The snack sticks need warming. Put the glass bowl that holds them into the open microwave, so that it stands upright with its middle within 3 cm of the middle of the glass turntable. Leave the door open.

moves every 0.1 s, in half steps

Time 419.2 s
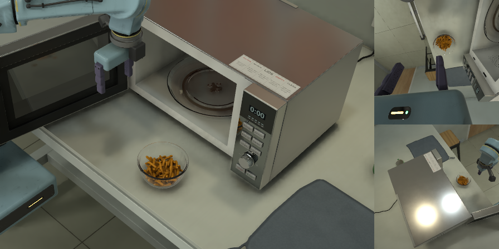C545 R484731520500600500567500575072e405692504

hold
B505500500
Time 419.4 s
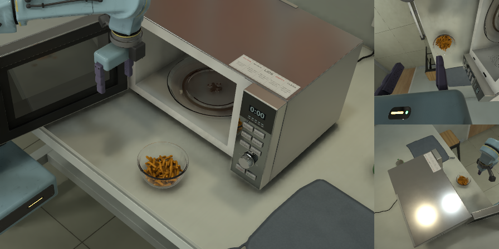C545 R484731520500600500567500575072e405692504

B518500500
B533500500
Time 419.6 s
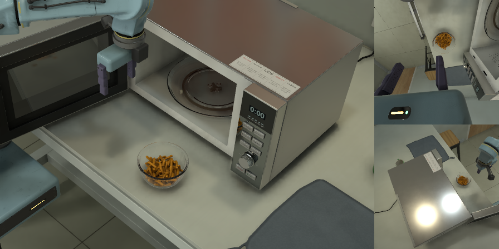C545 R486731518500600500567500575072e408692502

B543500500
B545500500
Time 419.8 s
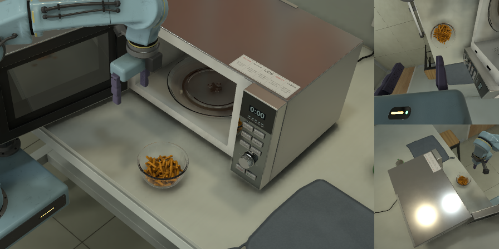C545 R496731510500600500567500575072e415692496

B538500500
B523500500
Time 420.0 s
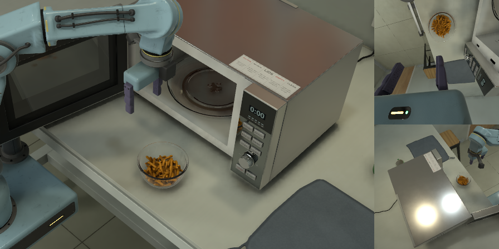C545 R502731504500600501567500574072e421692490

hold
hold
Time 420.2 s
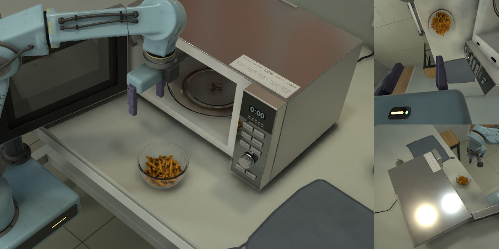C545 R502731504500600501567500575072e423692488

hold
hold
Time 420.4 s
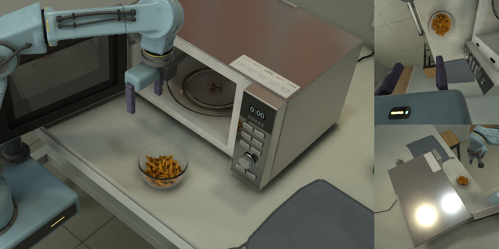C545 R502731505500600500567500575072e423692489

hold
hold
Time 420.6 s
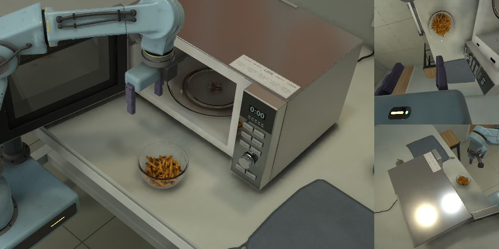C545 R502731504500600500567500575072e423692489

R500504500507506504500
R500508500514510510500
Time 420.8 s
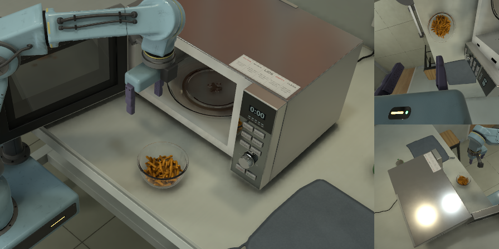C545 R502731505498600504569499573072e423692489

R502512499519514514500
R502512501522518517500
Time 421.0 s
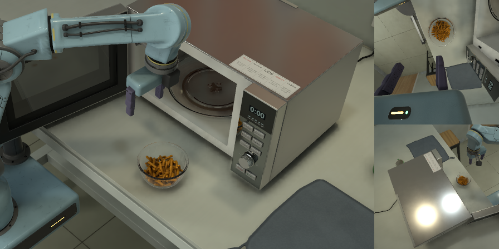C545 R502733504492599512573498568072e425693487

R504514499524520518500
R506518500524520518500
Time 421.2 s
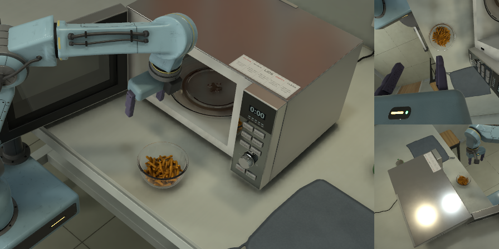C545 R503734504487597521578497562072e428694485

R506520500524520518500
R506518500524520518500
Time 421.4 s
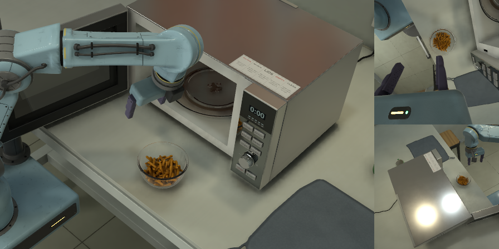C545 R503736505482593531583497556072e431695483

R509520498526522518500
R508522500524522518500
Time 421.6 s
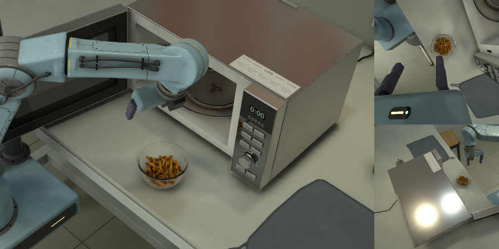C545 R504739504479588542588498548072e433696480

R510524501523520515500
R513524500523520515500
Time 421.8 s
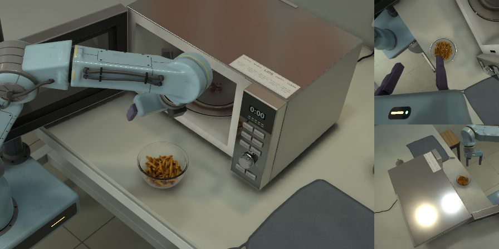C545 R505741505478583551591499541072e435697478

R516528496524522518500
R518530497524524518500
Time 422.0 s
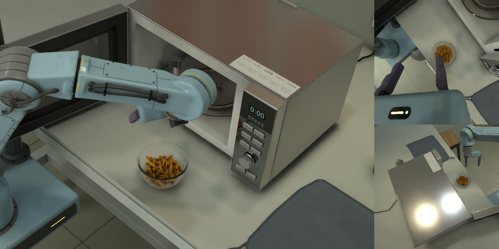C545 R507744504477578558594502535072e437699475

R519530499523524515500
R521534498521522515500
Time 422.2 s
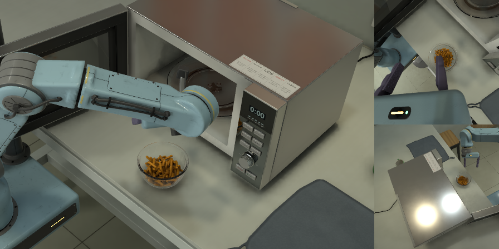C545 R509748504478570568597506525072e439701473

R524538497521522515500
R526542495521524515500
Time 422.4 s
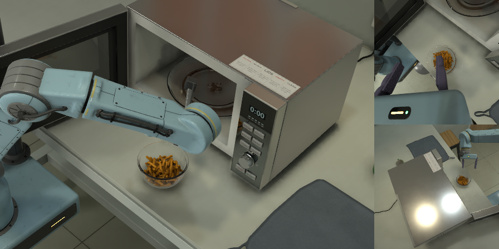C545 R512752504481563575598510517072e442703471

R530546497521526515500
R535550496521526515500
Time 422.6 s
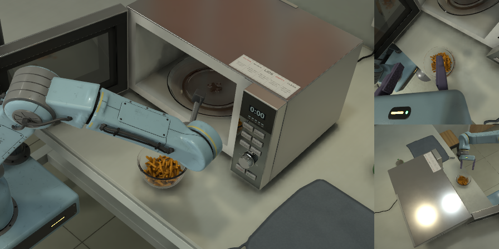C545 R516757503485556581599515508072e445705469

R539558495519526514500
R542564494517526513500
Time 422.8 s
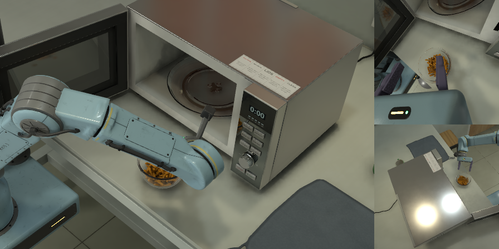C545 R519762503489551585598519501072e449708466

R542562494515524511500
R538558493512522510500
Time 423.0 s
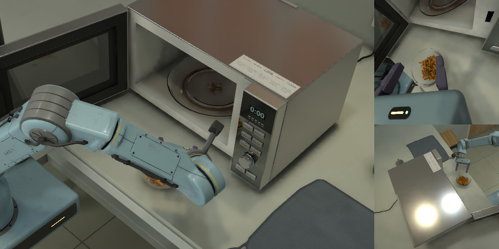C545 R525771502496544590597525492072e453712464

R528544496508516507500
R517528499505510504500
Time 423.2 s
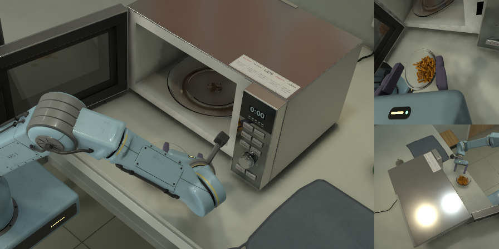C545 R528775502500541591595527488072e456715463

R509512498
hold
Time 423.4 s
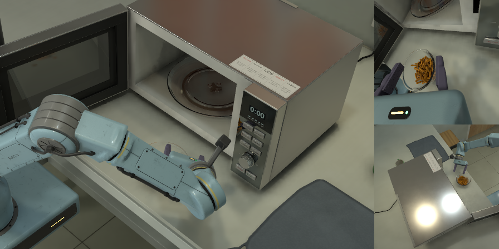C545 R528776501501541591595528487072e457716462

hold
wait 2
R500506508500500500462
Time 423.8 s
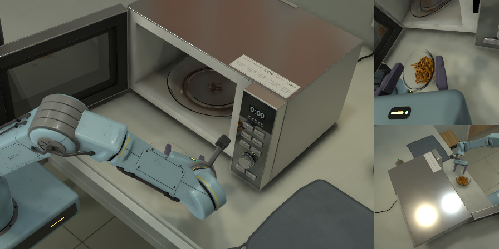C545 R528776501501541591595527487072e457716462

R498514514
R496522520
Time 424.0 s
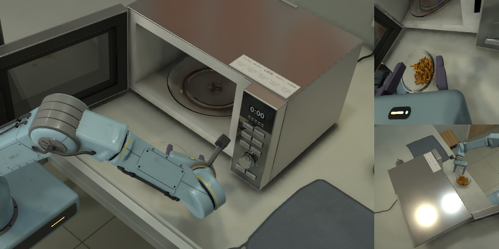C545 R528777502501541591595527487067e457716463

R494528521
R492528519
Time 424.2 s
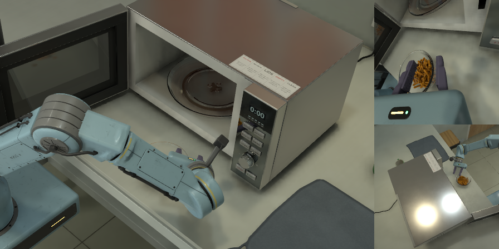C545 R528780505501541591595527487035e458717463

R490526514
R488522511
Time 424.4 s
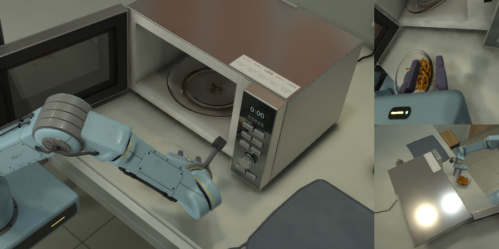C545 R527783507501541591595527487034e459717463

R487520509
R488514507
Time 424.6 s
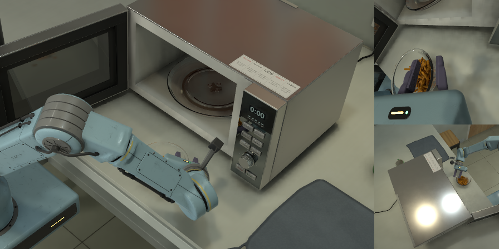C545 R525786508501541591595527487034e459717464

R489508503
R491502502
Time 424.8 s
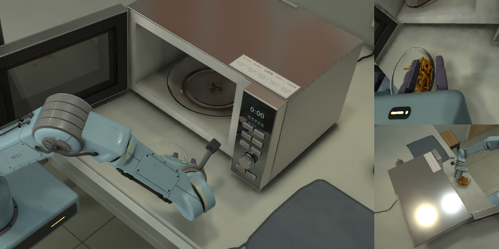C545 R524787508501541591595527487034e458717464

hold
hold
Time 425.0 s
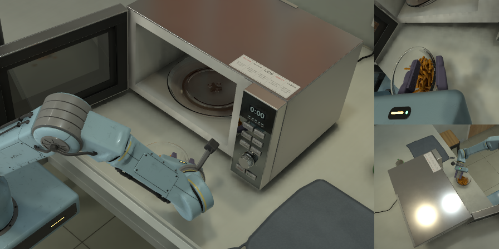C545 R523787508501541591595527487034e458716464

R502500501500500500466
hold
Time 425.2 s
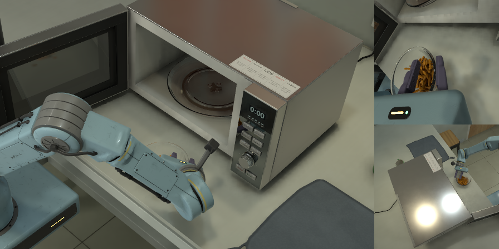C545 R523787508501541591595527487032e458716464

hold
hold
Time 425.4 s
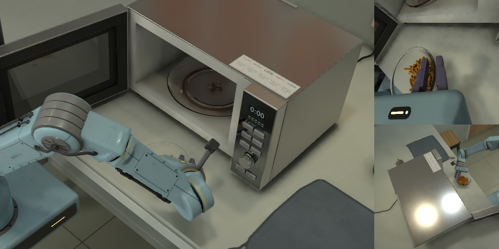C545 R524787509501541591595527487009e458716464

hold
hold
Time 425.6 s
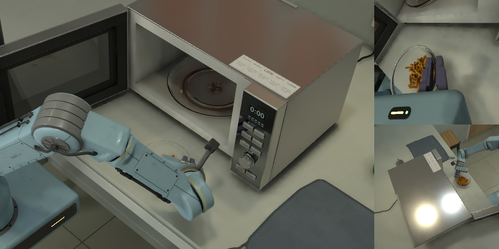C545 R524787509501541591595527487006e458716464

hold
R500494500
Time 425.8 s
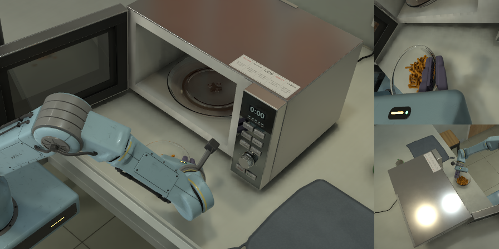C545 R524787509501541591595527487006e458716464

R500486500
R500476500
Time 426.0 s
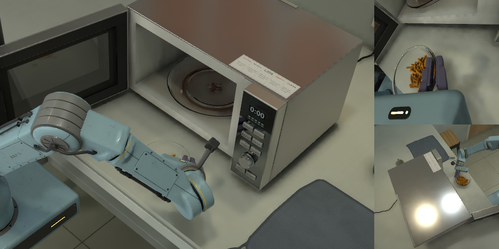C545 R524785509501541591595527487006e458716464

R500470500499500502500
R500470500
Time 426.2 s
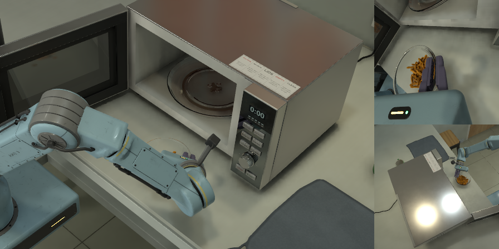C545 R524782508501541591595527486006e456714465

R498474499
R498484499
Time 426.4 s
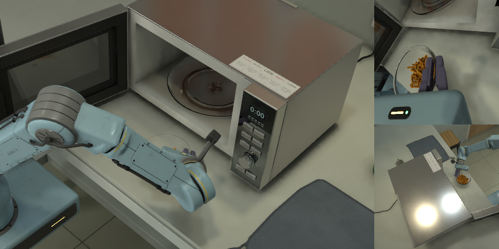C545 R523779508501542591595527487006e455713465

R500494500
hold
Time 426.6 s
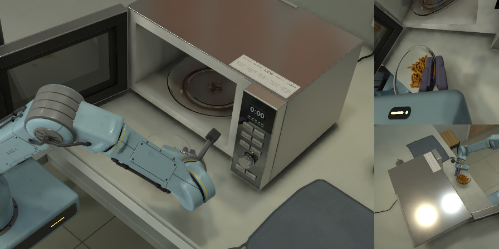C545 R523779508501542591595527487006e455713465

hold
R494494505
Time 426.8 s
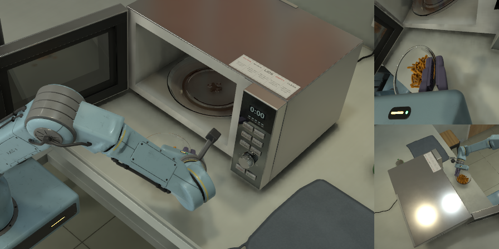C545 R523779509501542591595527487006e455713465

R488486511499502502500
R481472521501510502500
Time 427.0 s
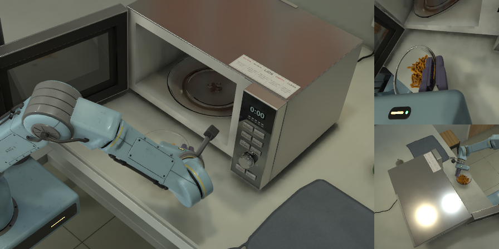C545 R522777510502542591595528485006e453711466

R476462532501518502500
R479458548501524504500
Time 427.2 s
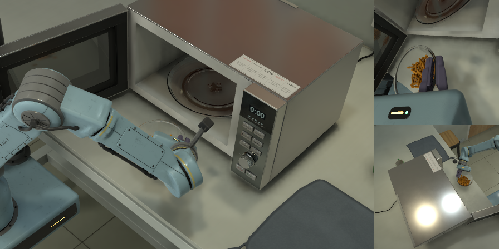C545 R519772514509541591593529477006e449707470

R492460562502528509500
R507470565503532509500
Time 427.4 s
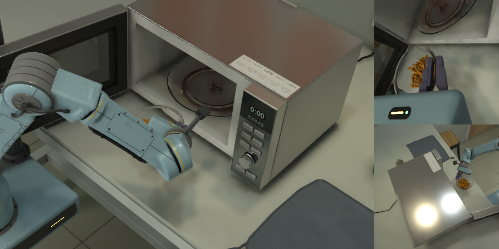C545 R519768522518541589589532467006e444702475

R521478563503532509500
R528490559504532507500
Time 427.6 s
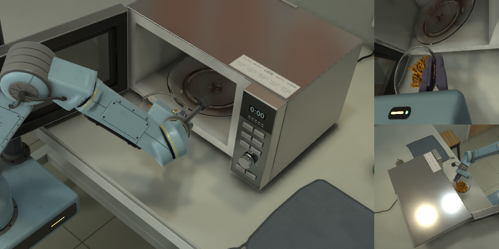C545 R522766529527541587583535457006e441700480

R536498555504534507500
R538502553505534506500
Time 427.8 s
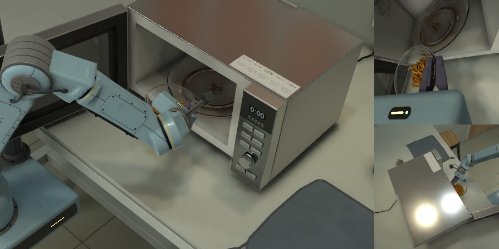C545 R526766535538540584576538448006e440699484

R542504555503534503500
R545506558501532502500
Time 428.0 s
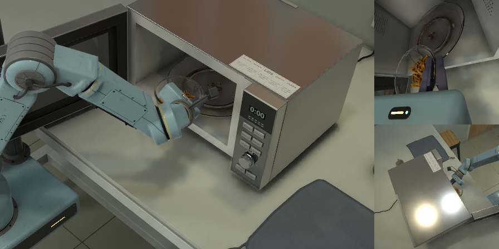C545 R530767541547540579569539439006e441699488

R547506558500528500500
R546508554500522500500
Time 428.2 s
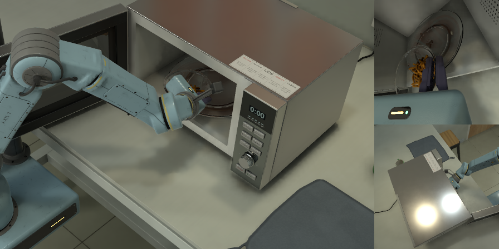C545 R535768547555540573562539432006e443700492

R543510551500516500500
R540512546500512500500
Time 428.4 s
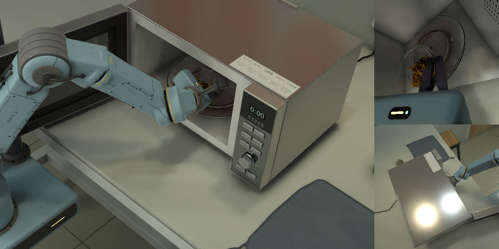C545 R540769552559540570558539429006e446701495

R539512543
R536508540497502497500
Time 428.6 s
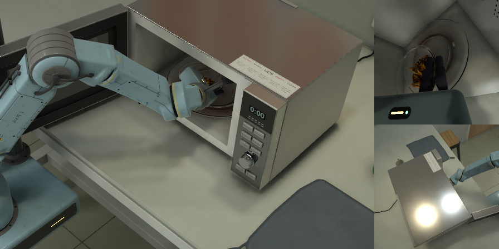C545 R544770557560541569557539428006e450703497

R534504540494502494500
R528502538492500491500
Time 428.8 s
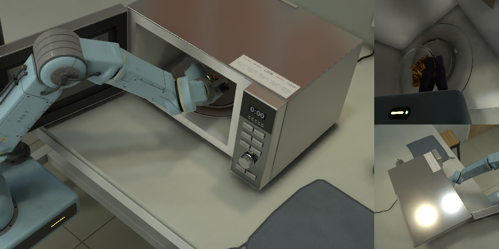C545 R548771561562541567557535426006e452705500

R527500535492500491500
R526500531494500494500
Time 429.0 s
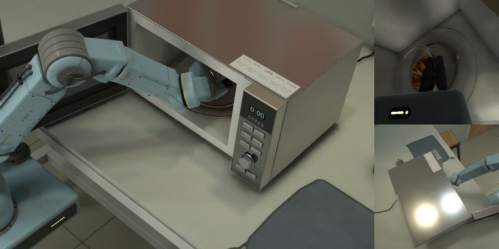C545 R550771564563541566558532425006e455707502

R522498530495500496500
R518498522497500497500
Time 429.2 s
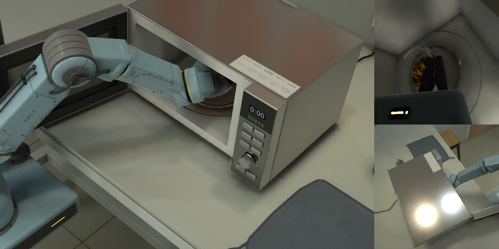C545 R553771567563542565559529424006e456709504

R514500517
R508502509
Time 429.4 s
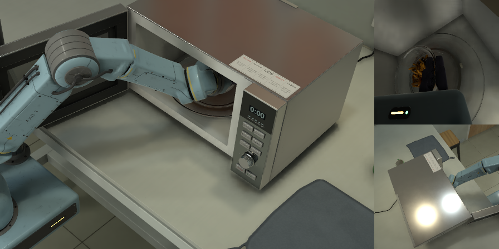C545 R554771570564541565559528424006e458710505

hold
hold
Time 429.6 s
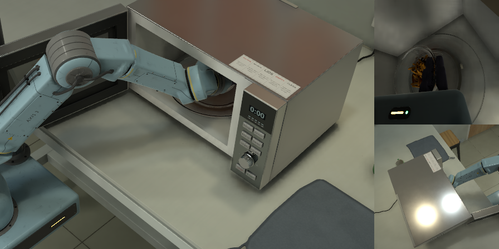C545 R555771570564541565559528424006e458710505

hold
hold
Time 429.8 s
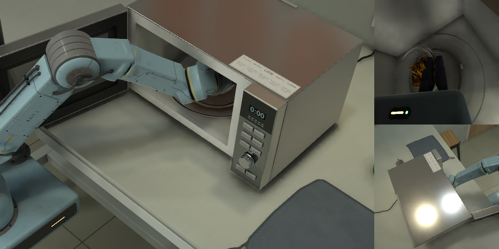C545 R555771570564541565559528424006e458710506

hold
R500502500
R500504500
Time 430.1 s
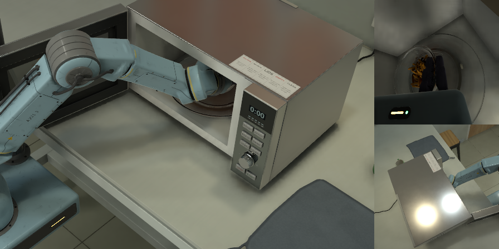C545 R555771570564541565559528424006e458710506

R500506500
R500506500
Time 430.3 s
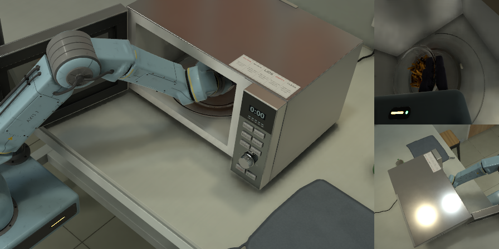C545 R555772570564541565559528424006e458710506

R500506500
R500500500
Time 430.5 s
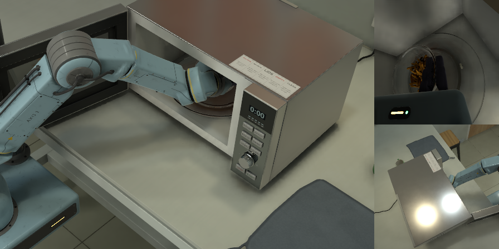C545 R555772570564541565559528424006e458710506

hold
hold
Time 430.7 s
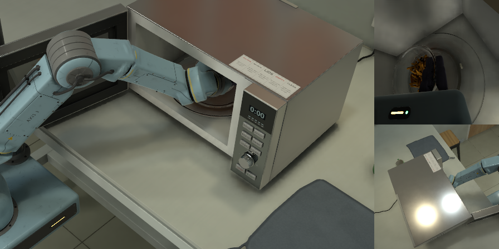C545 R554772570564541565559528424006e458710506

hold
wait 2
R499500502500500500540
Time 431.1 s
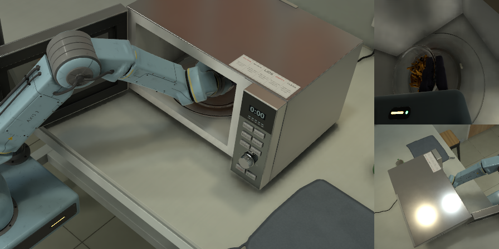C545 R554772570564541565559528424006e458710506

R499500502498500499540
R499500502498500499540
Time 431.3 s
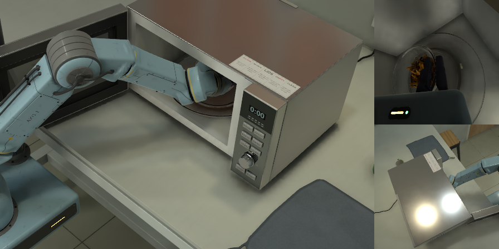C545 R554772570564541565559528424009e458710506

R500500500500500500533
R500500500
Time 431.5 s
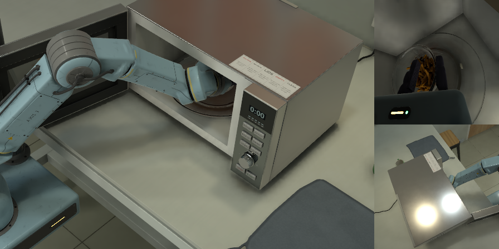C545 R554772570564542565559528424041e458710506

hold
R500500500500500500524
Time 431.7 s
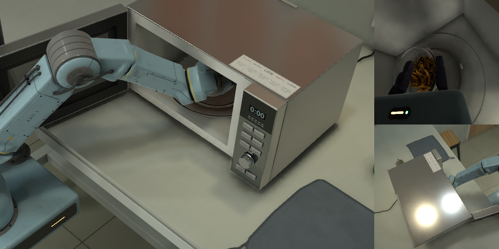C545 R554772570564542565559528424048e458710506

R502498494502500501500
R502496488505500504500
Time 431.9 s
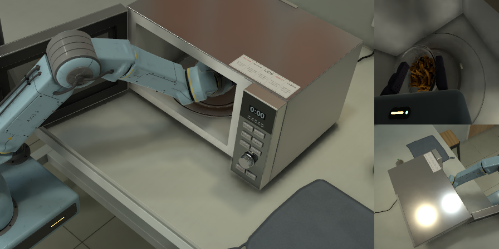C545 R555772570564541565559528424066e458710505

R498492487512500508500
R493490488517500513500
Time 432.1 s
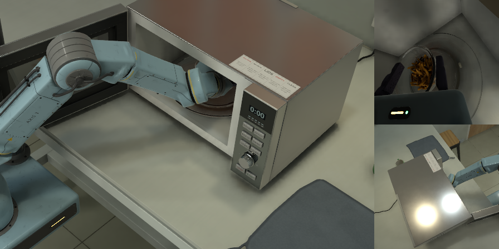C545 R554771568562540567558533426072e458710504

R484492483514500510500
R477496474
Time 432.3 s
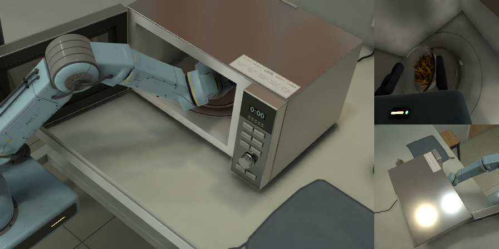C545 R553770566561539569556540428072e458709501

R468500467
R466500460
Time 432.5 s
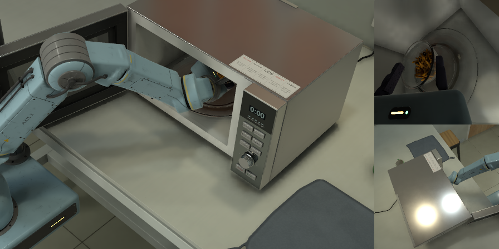C545 R549770563561539569556540428072e455707500

R460500454
R454500451
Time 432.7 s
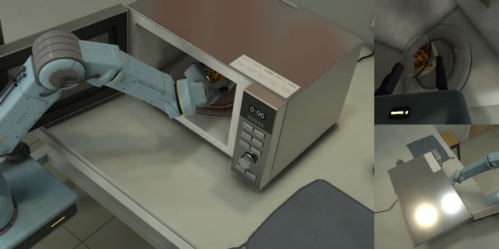C545 R545770558561539569556540428072e451705498

R449500447
R447500442
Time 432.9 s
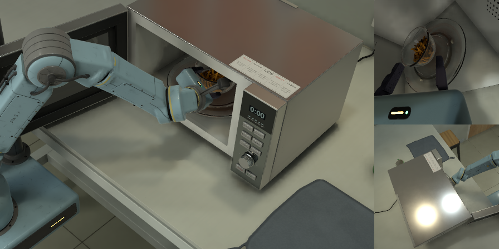C545 R539770552561539569556540428072e446702495

R445496439
R443490439
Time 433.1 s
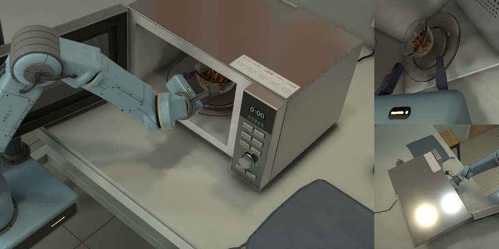C545 R533769545561539569556540428072e441699493

R448486444
R456484451
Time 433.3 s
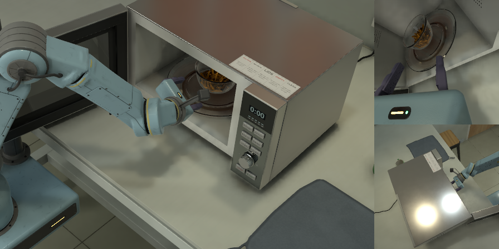C545 R527768539561539569557540428072e435696491

R467488465
R479492479
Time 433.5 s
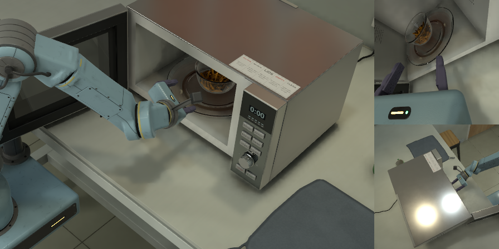C545 R523766535561539569557540428072e431694491

R491496489
hold
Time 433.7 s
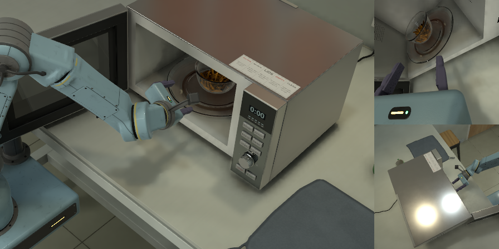C545 R522766533561539569557540428072e429694490

R500500500
hold
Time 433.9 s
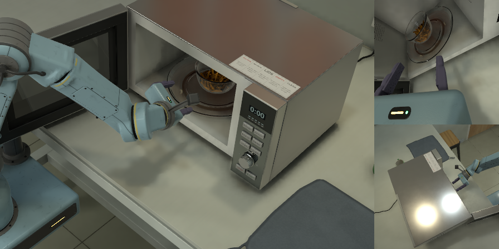C545 R522766533561539569556540428072e429694490

hold
hold
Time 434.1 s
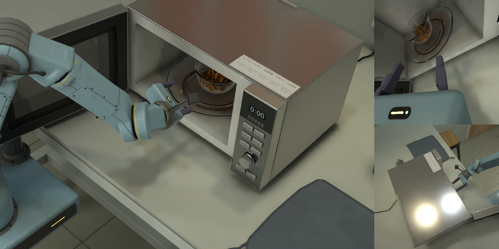C545 R522766533561539569556540428072e429694490

hold
hold
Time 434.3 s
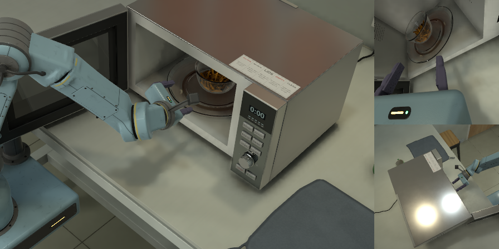C545 R522766533561539569557540428072e429694490

hold
hold
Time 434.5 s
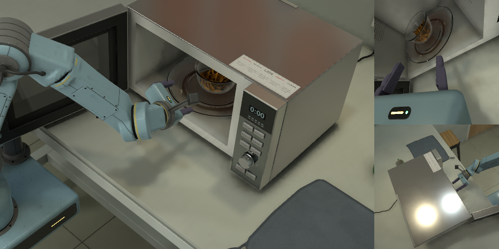C545 R522766533561539569557540428072e429694490

done
